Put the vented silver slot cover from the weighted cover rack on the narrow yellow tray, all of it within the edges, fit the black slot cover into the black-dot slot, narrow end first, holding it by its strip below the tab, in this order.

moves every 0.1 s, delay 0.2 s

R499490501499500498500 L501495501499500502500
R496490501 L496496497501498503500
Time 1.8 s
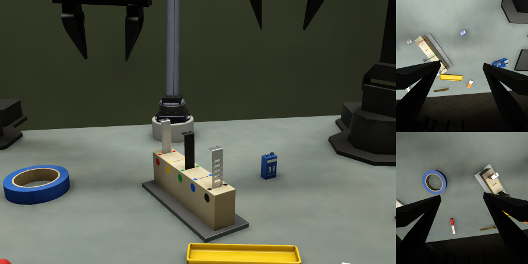C519 R467527430499600501600501493066 L535515425501600501600499493066

R491491501 L487499491506494504500
R483491502 L474506479513488506500
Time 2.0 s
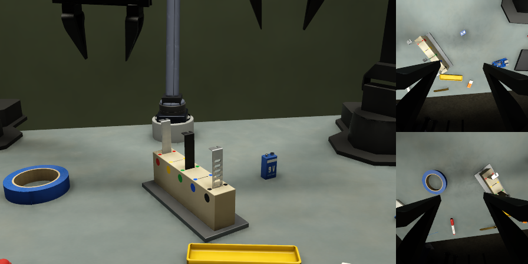C519 R467527430499600501600501493066 L535515425501600501600499493066

R475488502 L461516467521483508479
R468482503 L456525456527479509500
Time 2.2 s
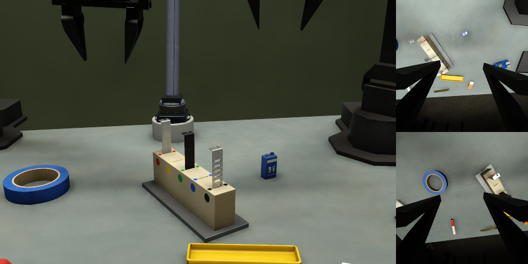C519 R466528430497600502600503493066 L533516424499600504600501496066

R465480503 L456533448530477510500
R467481503 L463540444532477510500
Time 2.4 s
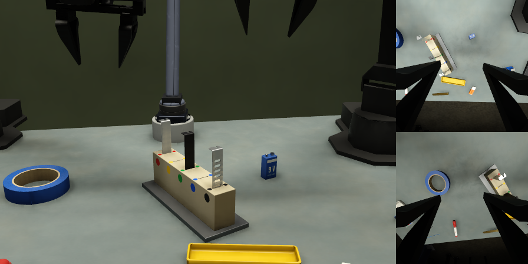C519 R462529430497600502600503494066 L527519419494599515600505506061

R473483503 L470545442532478509500
R480484502 L480549444532480509500
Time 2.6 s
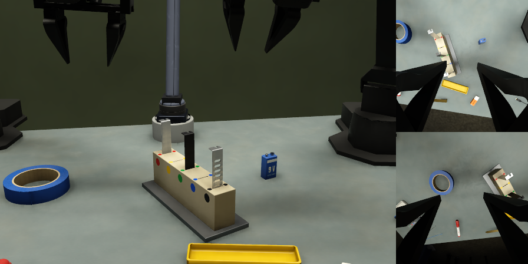C519 R458529431497600502600503494066 L520524411487594531598507520045

R488485502 L488551448531481508500
R493485502497500496500 L493549460526484507500
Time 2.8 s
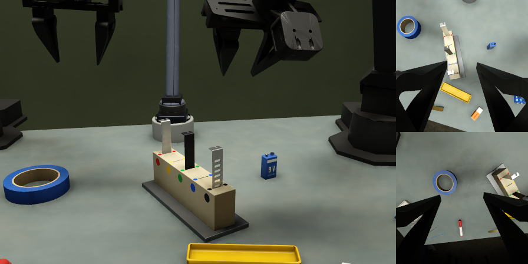C519 R454528431497600502600503493066 L515532403478587545594507533045

L494543475520488506500
R496485502 L494526491
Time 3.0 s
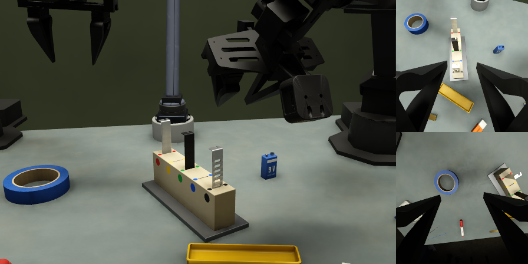C519 R452528431497600502600503493066 L513541395470577556590503543045

L492504502502497505500
L494492506498499504500
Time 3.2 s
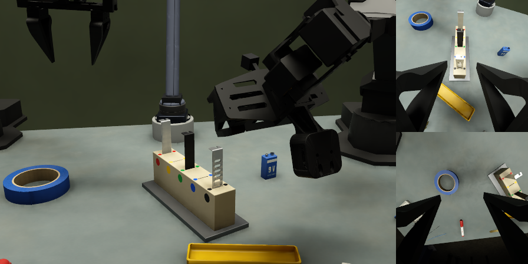C519 R452528431497600502600503493066 L513549391465570563587499549045

L495486506
hold
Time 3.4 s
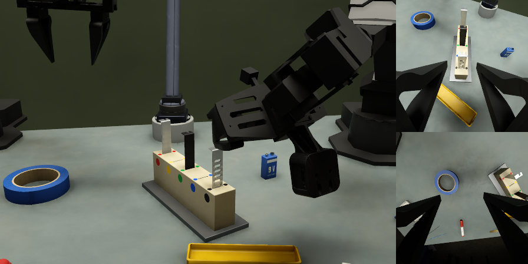C519 R452529431498600502600503493066 L512552391463568564586499550045

hold
L498476503495500504482
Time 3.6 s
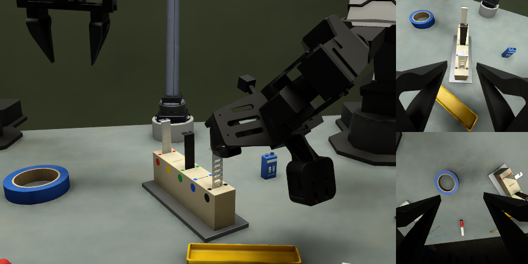C519 R452529431497600502600503493066 L511554392463567564586498551045

L497478504
L495482507
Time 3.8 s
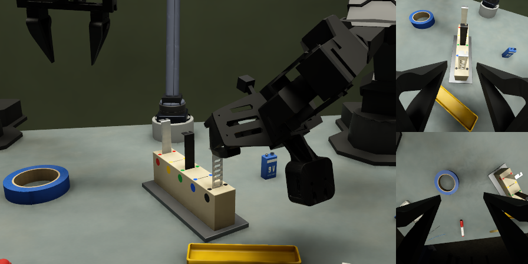C519 R452529431497600502600503493066 L511554392463567564586499551045

L493488512
L491493515
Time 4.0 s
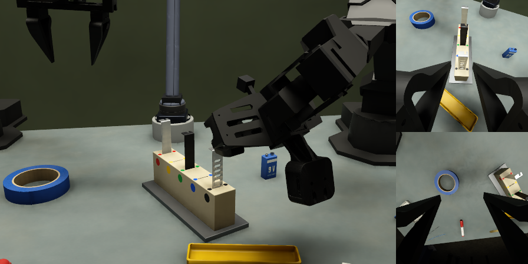C519 R452529431497600502600503493066 L511554392463567564586499551029

L491493516496501504500
L492490513496501504473
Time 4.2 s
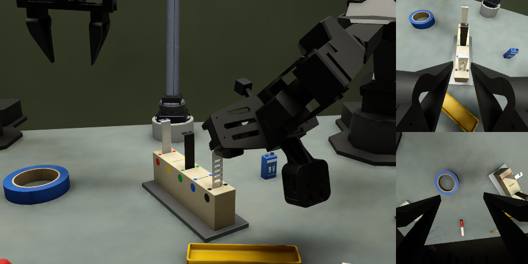C519 R452529431497600502600503493066 L510556394463567564586499551027

hold
L496480505
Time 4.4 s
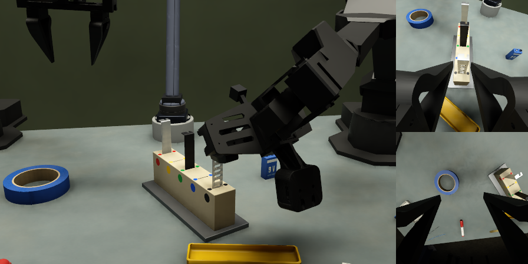C519 R452529431497600502600503493066 L509559396463567564586499550025

hold
hold
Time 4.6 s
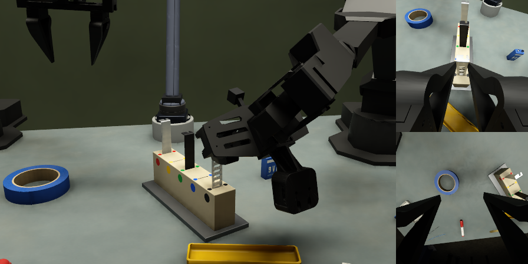C519 R452529431497600502600503493066 L509559397463567564586500551017

hold
L497467501
L497454500495500504500
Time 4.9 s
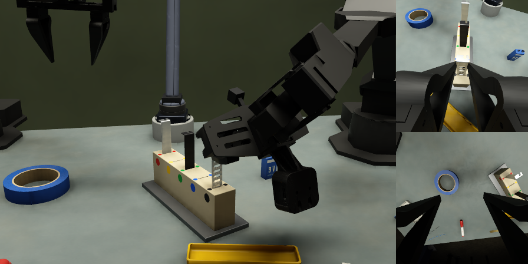C519 R452529431498600502600503493066 L509559397463567564586500551017

L497439500495500505500
L498429500495500505500
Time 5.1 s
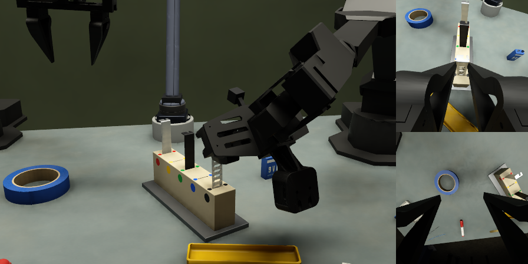C519 R452529431498600502600503493066 L509559397463567564586499551017

L498429500496500504500
L498434499
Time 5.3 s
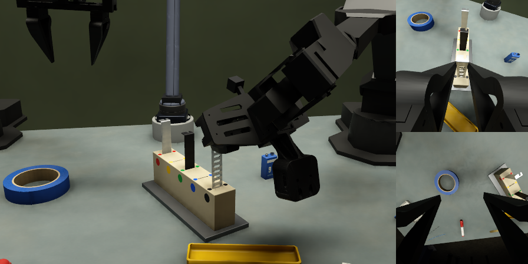C519 R452529431498600502600503493066 L508554397463567564586499551017

L499439496489505513500
L501447493480511522500
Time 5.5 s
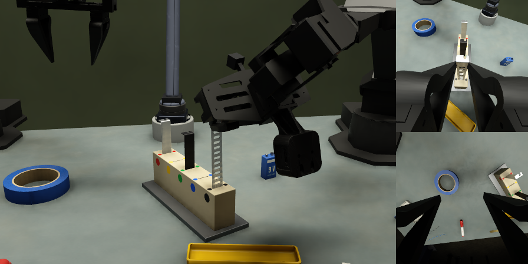C519 R452529431498600502600503493066 L508546397462567564586499552017

L502460487470517531500
L503467483463521536500
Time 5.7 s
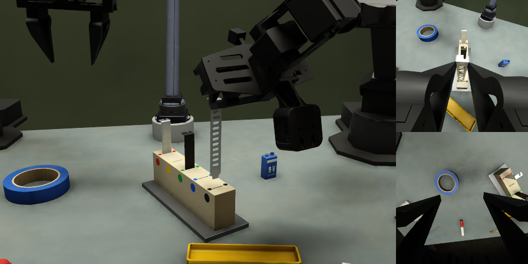C519 R452529431498600502600503493066 L508540396461567563587505549017

L505478481459524536500
L507488480457525534500
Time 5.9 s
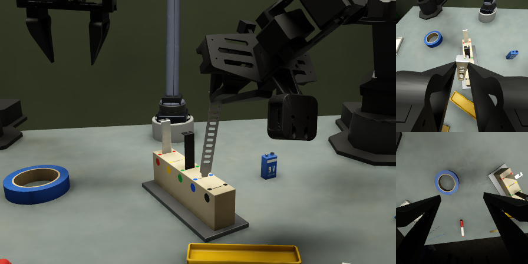C519 R452529431498600502600503493066 L507537394456569558589526538017

L509494479455527530500
L511498479454527527500
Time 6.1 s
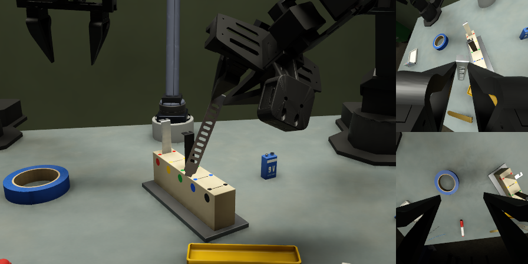C519 R452529431498600502600503493066 L508537391450571550586549517017

L514501479453529524500
L517505479452530521500
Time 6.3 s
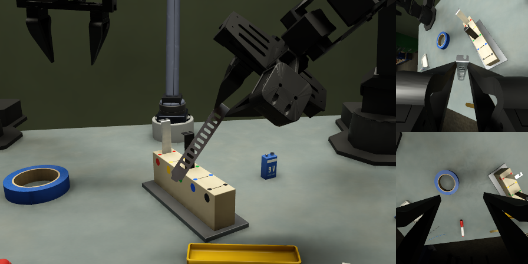C519 R452529431498600502600503493066 L509540387445572542577563492017

L520509480451531517500
L522513481451532514500
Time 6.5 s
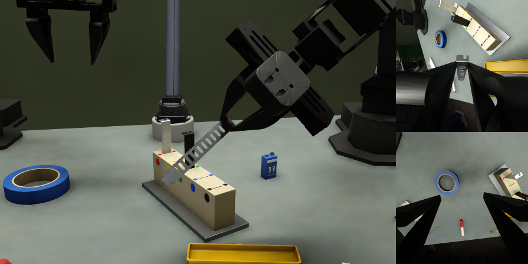C519 R452529431498600502600503493066 L511544384442574534565567464017

L525517483451533510500
L527519484452534507500
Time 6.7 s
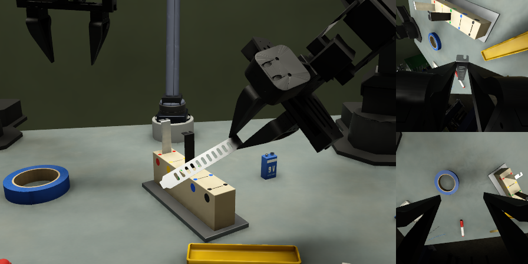C519 R452529431498600502600503493066 L513549381441576526550560437017

L529522487454535504500
L529525489458534501500
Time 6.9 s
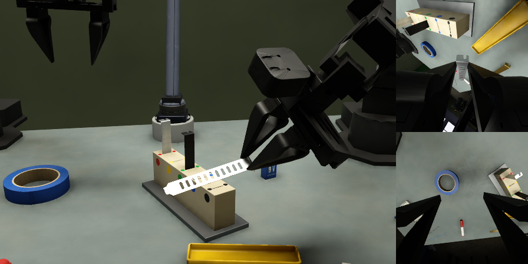C519 R452529431498600502600503493066 L517555378441579518532543416017

L525531493468528499500
L518535497478520499500
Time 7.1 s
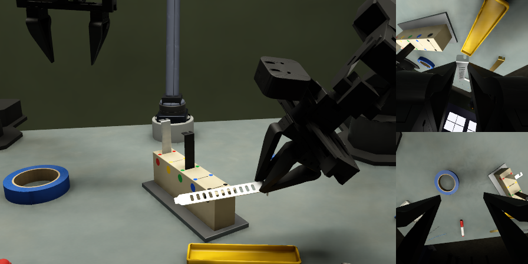C519 R452529431498600502600503493066 L522562376443581511513523403017

L511528499487511500500
L505520500494505500500
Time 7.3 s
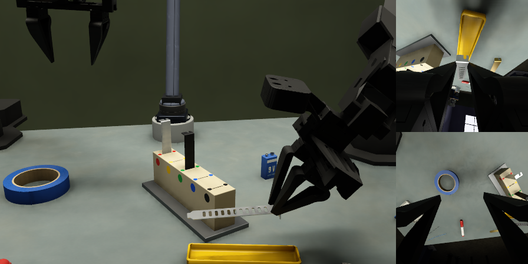C519 R452528431498600502600503493066 L525569375445583507496506400017

L502512500
hold
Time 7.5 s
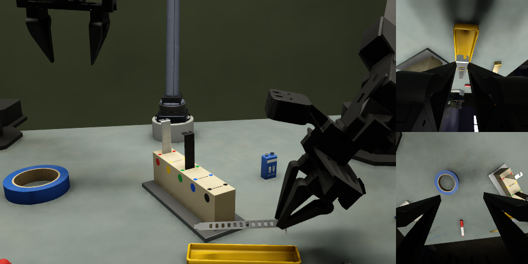C519 R452528431498600502600503493066 L527573375446584505490499401017

hold
hold
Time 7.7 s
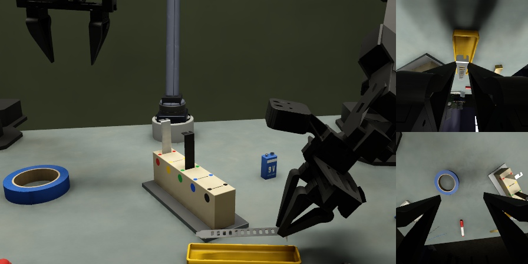C519 R452528431498600502600503493066 L527576376446584505489499401017

L500502497499500500500
L500505496
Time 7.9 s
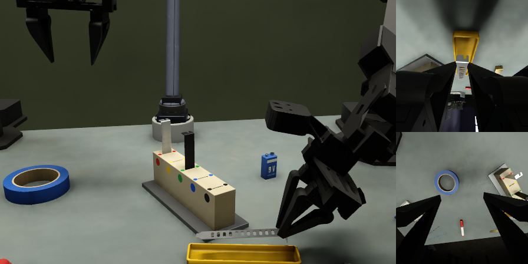C519 R452528431498600502600503493066 L527576376446584505489499401017

L501512496499500499500
L501515497
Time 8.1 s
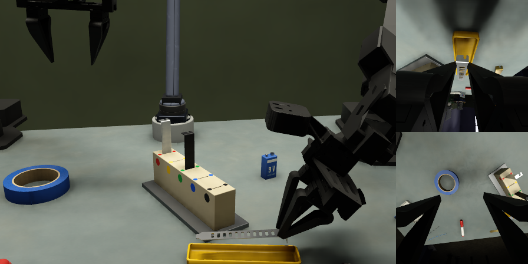C519 R452528431498600502600503493066 L527577376447584505489499401017

L501515497
L501512499499500500510
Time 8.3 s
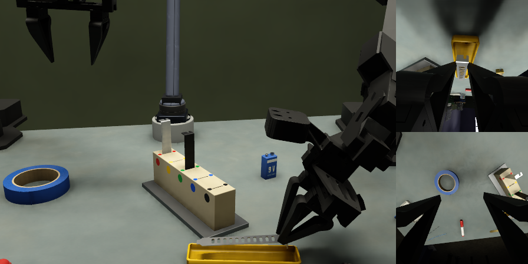C519 R452528431498600502600503493066 L528579375447585505489499401017

L500507500499499500505
hold
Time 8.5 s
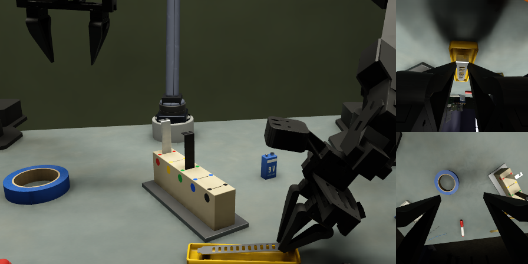C519 R452528431498600502600503493066 L528582375448585505489499401017

hold
L499498500500500501500
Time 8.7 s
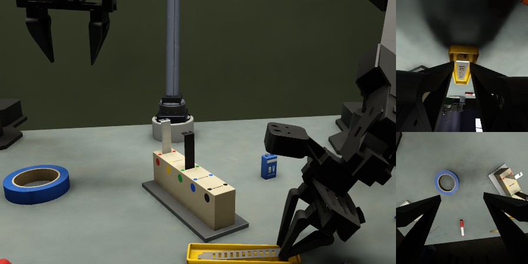C519 R452528431498600502600503493066 L528583375448585505489499401022

hold
hold
hold
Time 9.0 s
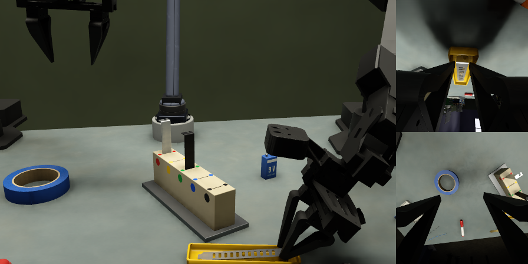C519 R452528431498600502600503493066 L528583375448585504489498401022

hold
L498479496497500502500
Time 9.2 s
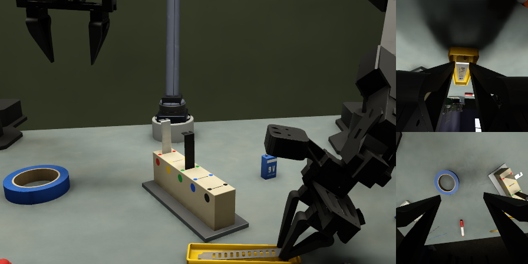C519 R452528431498600502600503493066 L528584375448585504489499401022

L496463495495500503500
L495451500495498501500
L494440508494495500520
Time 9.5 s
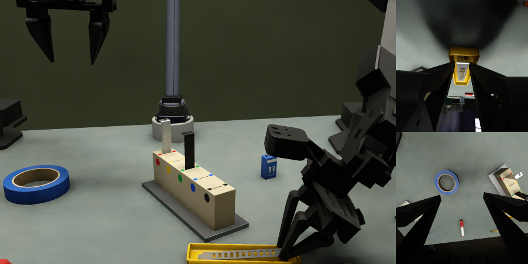C519 R452528431498600502600503493066 L528584375448585505489499401022

L489433522493488497500
L485434538491482496500
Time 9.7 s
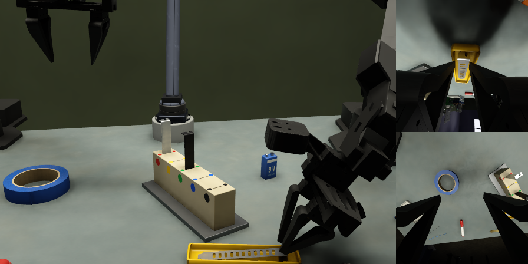C519 R452528431498600502600503493066 L528580376449586504491500400022

L481437550489476497500
L477441557487474500500
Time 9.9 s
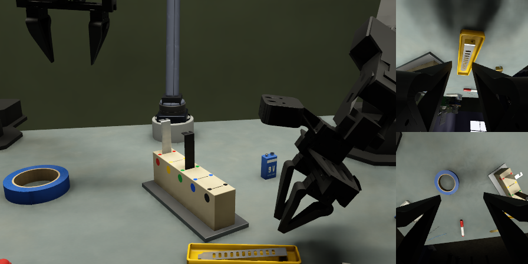C519 R452528431498600502600503493066 L527573379451587500498499400035

L472447559487474506500
L467453560488476511500
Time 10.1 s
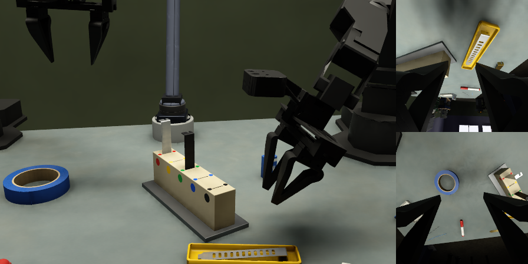C519 R452528431498600502600503493066 L524565387455589490513495401042

L459460559490480517500
L453468558492485520500
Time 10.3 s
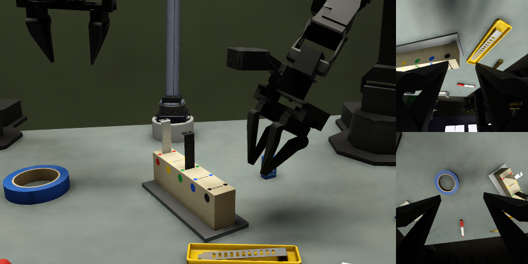C519 R452528431498600502600503493066 L520560396457588478528490405042

L453484550496490518500
L456498538498495514500
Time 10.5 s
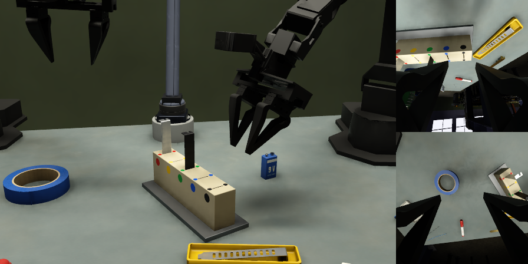C519 R452528431498600502600503493066 L514556405454583469541490410042

L466501521499499510500
L475503507498500506500
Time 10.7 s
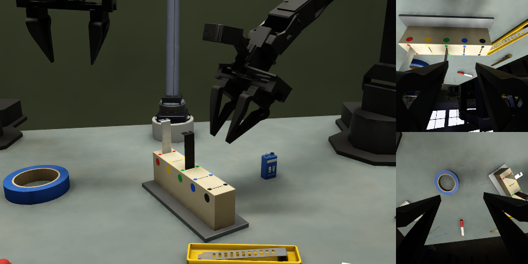C519 R452528431498600502600503493066 L505554414448578465549493413042

L485502500
L490497498
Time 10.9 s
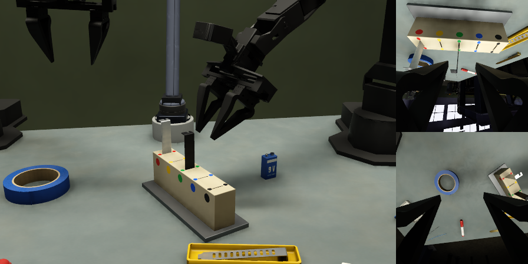C519 R452528431498600502600502493066 L502555416445576465549495413042

hold
hold
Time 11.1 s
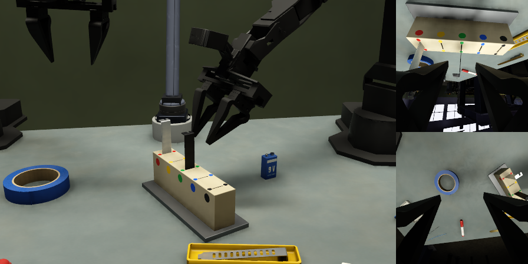C519 R452528431498600502600502493066 L501557416445576464549495413042

L492495497
L491500496499501503474
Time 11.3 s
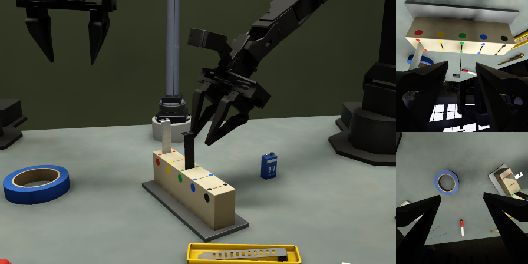C519 R452528431498600502600502493066 L500557416445576464549494413042

L488507494
L486512492
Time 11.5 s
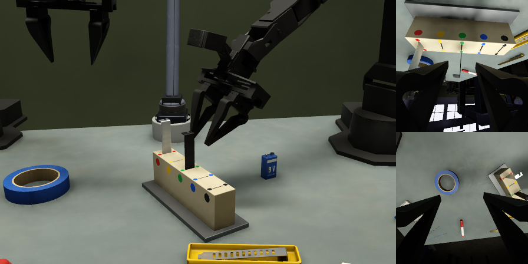C519 R452528431498600502600502493066 L500558416445576464549494413042

L486512492499500503500
L487509494
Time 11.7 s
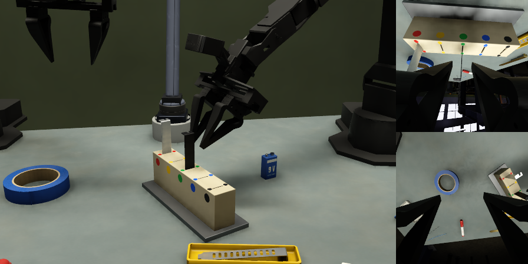C519 R452528431498600502600502493066 L499560416445576465549495413025

L489502496499500503500
L491497497
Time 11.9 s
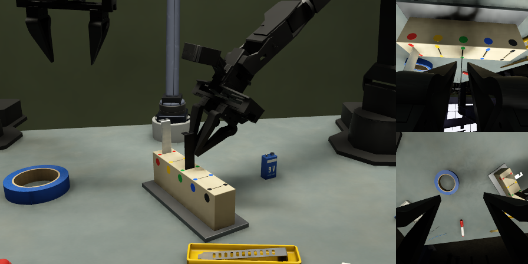C519 R452528431498600502600502493066 L498563415445575465549495413016

hold
L493493498499501503484
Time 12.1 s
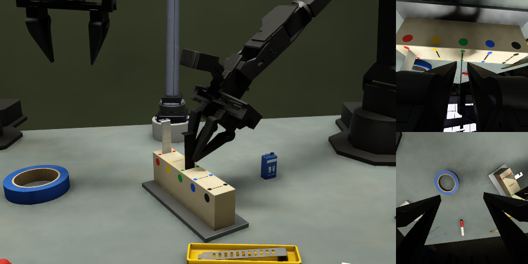C519 R452528431498600502600502493066 L497565414445575465549495413016

hold
hold
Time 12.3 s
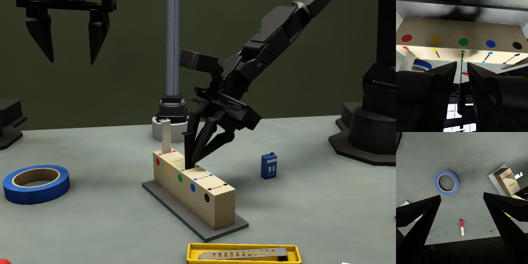C519 R452528431498600502600502493066 L497565414444575465549495413016

hold
L495492498499500502500
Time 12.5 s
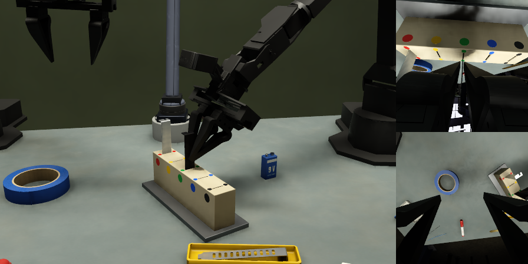C519 R452528431498600502600502493066 L496565415444575465548496412001

hold
hold
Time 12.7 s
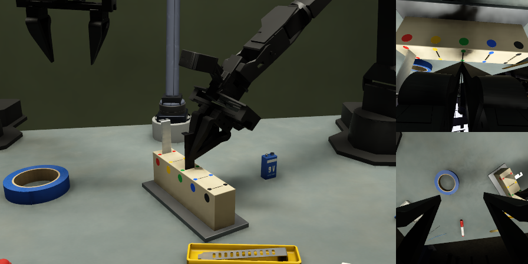C519 R452528431498600502600502493066 L496565414444575465548496413000

L495478498498500504500
L496464498497500505500
L496450497
L497437497
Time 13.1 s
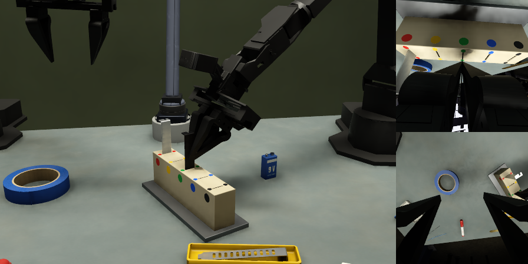C519 R452528431498600502600502493066 L496565414444575465548496412000

L497431497497499506500
L499432497
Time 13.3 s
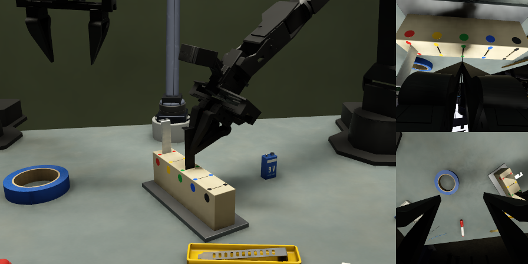C519 R452528431498600502600502493066 L496561414444575465548495412000

L499438498
L500446497497499505500
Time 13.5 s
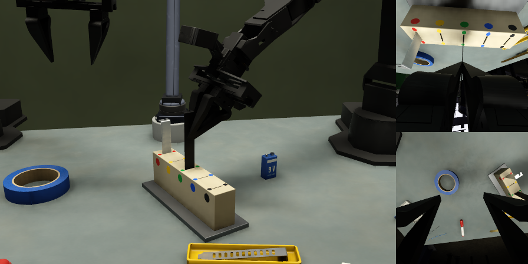C519 R452528431498600502600502493066 L496554414444575465548495413000

L502456492
L506465485497499504500
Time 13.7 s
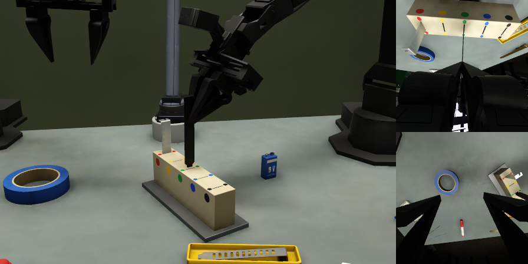C519 R452528431498600502600502493066 L497548414444575465549496413000

L512479475498499503500
L517490467499499502500
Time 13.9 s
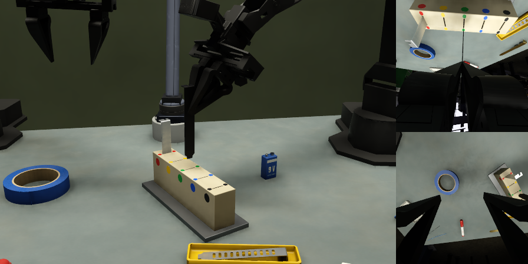C519 R452528431498600502600502493066 L497545414444575465549495413000

L520494462499499501500
L521497460
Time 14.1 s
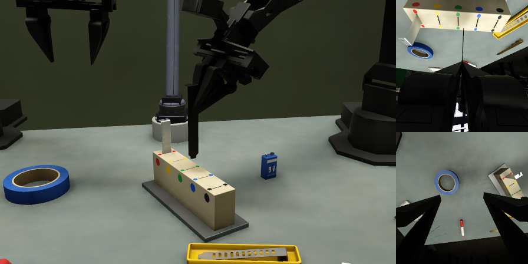C519 R452528431498600502600502493066 L499544410444575465549495413000

L519502466500498501500
L516505473501498501500
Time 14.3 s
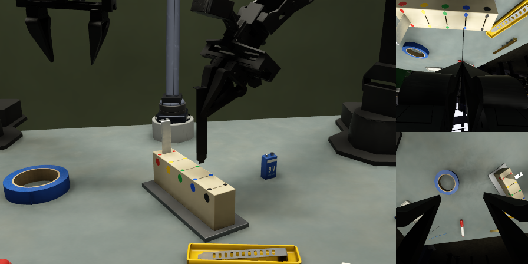C519 R452528431498600502600502493066 L502545405445575464548494413000

L510506483
L504506491
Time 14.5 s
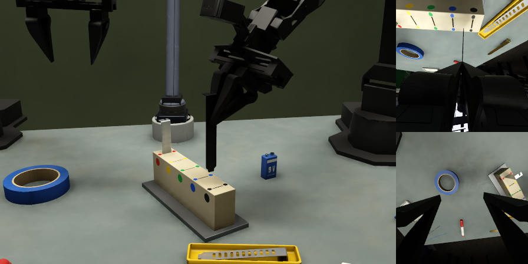C519 R452528431498600502600502493066 L506546400445576464549494413000

L501504496
hold
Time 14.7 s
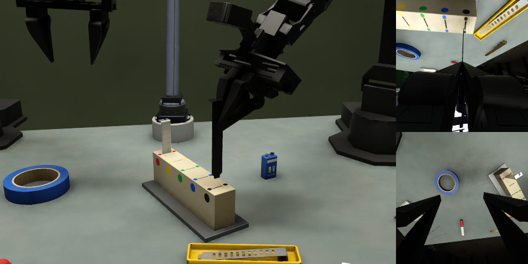C519 R452528431498600502600502493066 L507547397445576465550495413000

hold
hold
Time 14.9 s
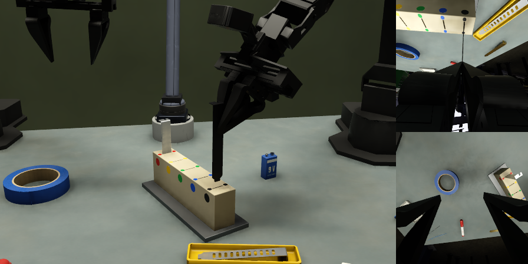C519 R452528431498600502600502493066 L507548397445576465550496413000

L500500499
L500501499
L500503499
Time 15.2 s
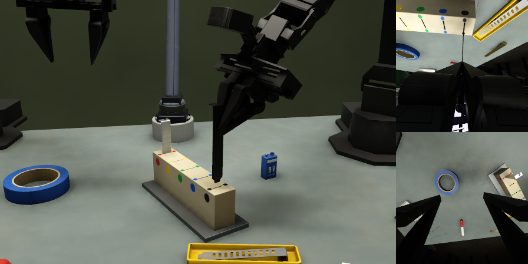C519 R452528431498600502600502493066 L507548397445576465550496413000

L500505499
L500505500
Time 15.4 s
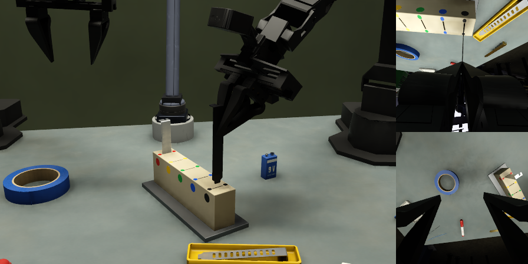C519 R452528431498600502600502493066 L507549397445576465550496413000

L500505500
hold
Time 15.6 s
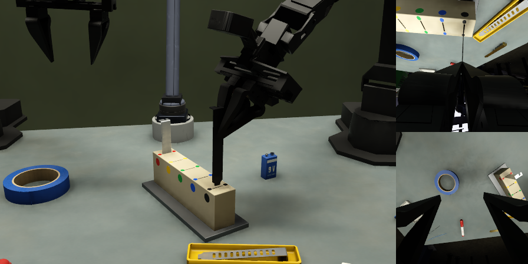C519 R452528431498600502600502493066 L507550397445576465550496413000

hold
L499500499
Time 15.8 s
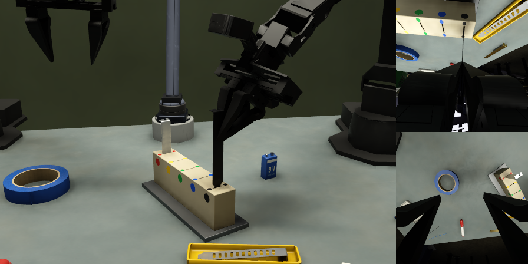C519 R452528431498600502600502493066 L507551397445576464550496413000

hold
L499500500
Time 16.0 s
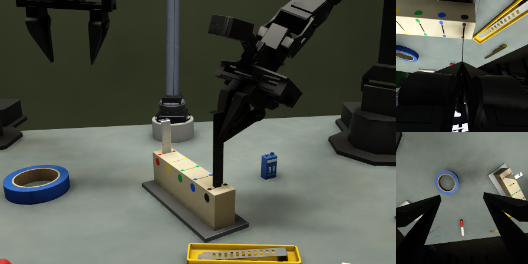C519 R452528431498600502600502493066 L507551397445576464550496414000

L499502500499501500500
L498507501499502500500
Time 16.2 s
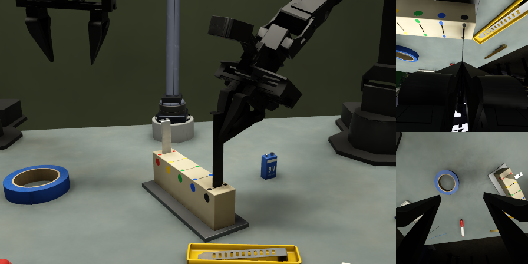C519 R452528431498600502600502493066 L507552397445576465550496414000

L498515501
L499522501
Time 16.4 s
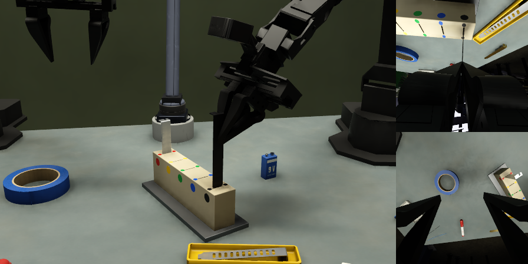C519 R452528431498600502600502493066 L507552397445576465550495413000

L500528501
L500530501
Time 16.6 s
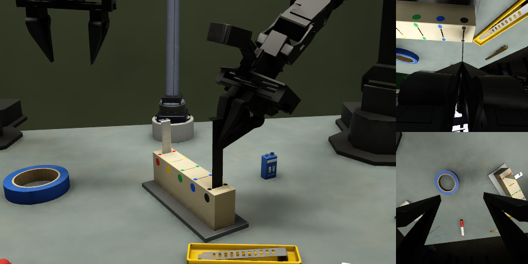C519 R452528431498600502600502493066 L507554397445576465549495413000

L500526500
L500520500
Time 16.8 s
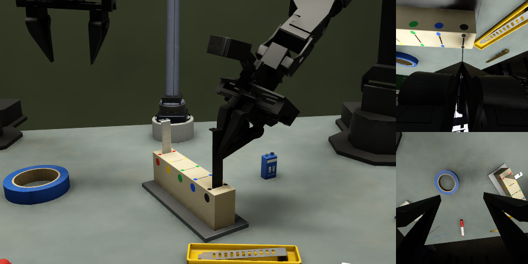C519 R452528431498600502600502493066 L507559397445576465548495413000

L500512500
hold
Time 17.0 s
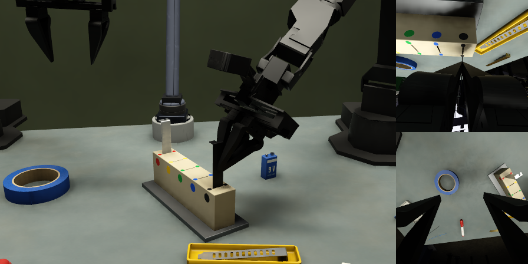C519 R452528431498600502600502493066 L507564397445576465548495412000

hold
hold
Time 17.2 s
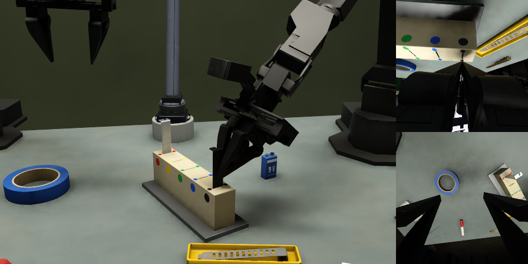C519 R452528431498600502600502493066 L507565397445576465548495413000

L499498500499500501540
L498493499
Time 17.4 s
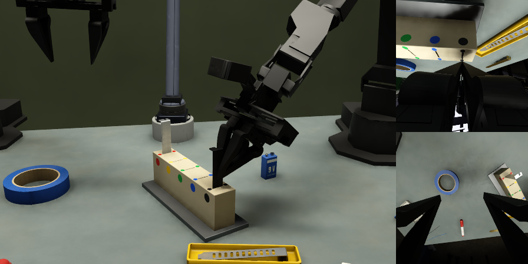C519 R452528431498600502600502493066 L507565397444575465548495413000

L498486498498500503500
L499479498497500504500
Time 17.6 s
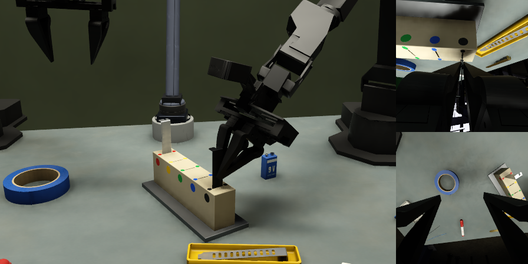C519 R452528431498600502600502493066 L507565397444575465548495413012

L502475500
L507471502497499503500
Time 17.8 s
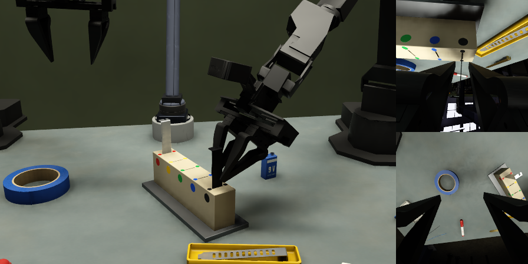C519 R452528431498600502600502493066 L507565397444575465548495413025

L512460505
L515450507496499504526
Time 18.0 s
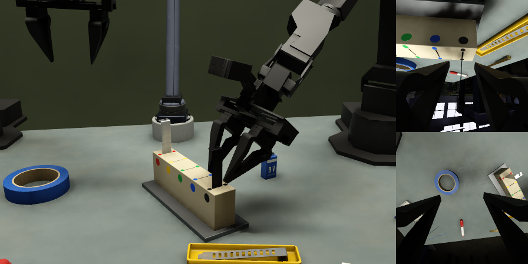C519 R452528431498600502600502493066 L507564397444575465548495413040

L515435506493500507500
L512425505490500510500
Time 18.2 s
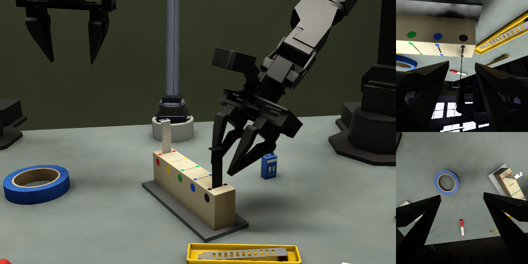C519 R452528431498600502600502493066 L509561398444575465549495413040

L507425503489500512500
L503432502489500511500
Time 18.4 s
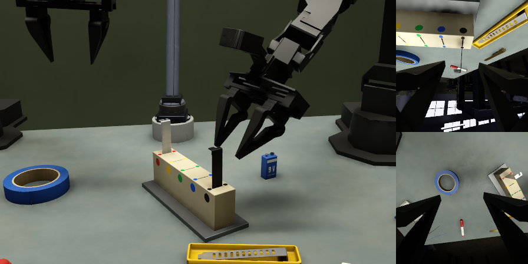C519 R452528431498600502600502493066 L511553399442573463549494413056

L501449500492500509500
L500463499
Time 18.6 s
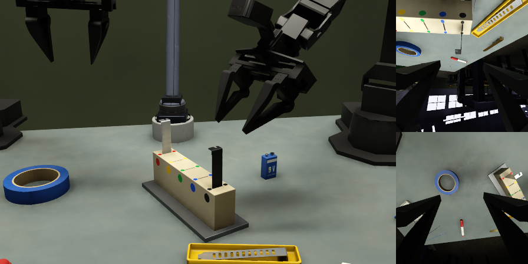C519 R452528431498600502600502493066 L512544400439568459549492413066

hold
hold
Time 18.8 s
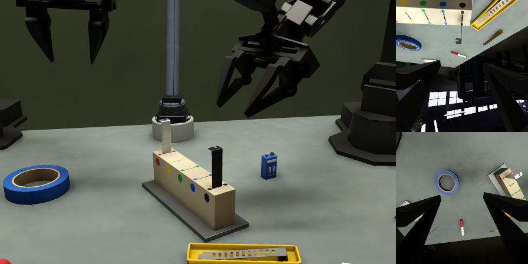C519 R452528431498600502600502493066 L512539400437565458549491413066

hold
L500477499
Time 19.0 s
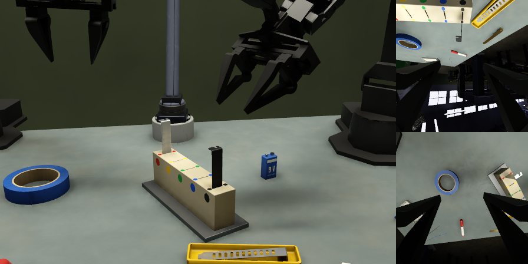C519 R452528431498600502600502493066 L512539400436565458549492413066

hold
hold
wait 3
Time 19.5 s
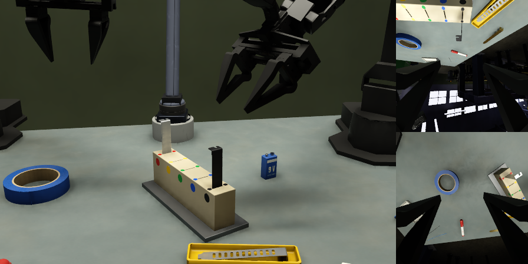C519 R452528431498600502600502493066 L512538400436565458549492413066

hold
hold
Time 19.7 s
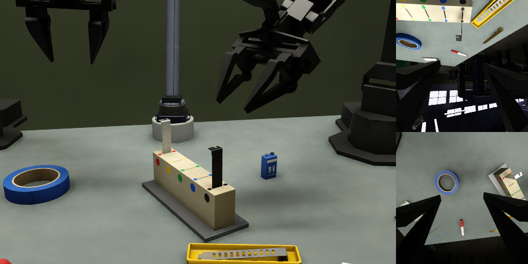C519 R452528431498600502600502493066 L512538400436565458549492413066

hold
hold
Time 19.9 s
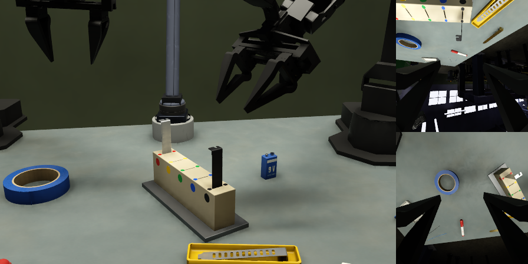C519 R452528431498600502600502493066 L512538400436565458549492413066

hold
hold
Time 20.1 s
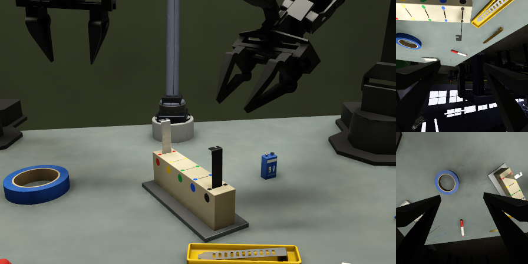C519 R452528431498600502600502493066 L512538400436565458549492413066

done
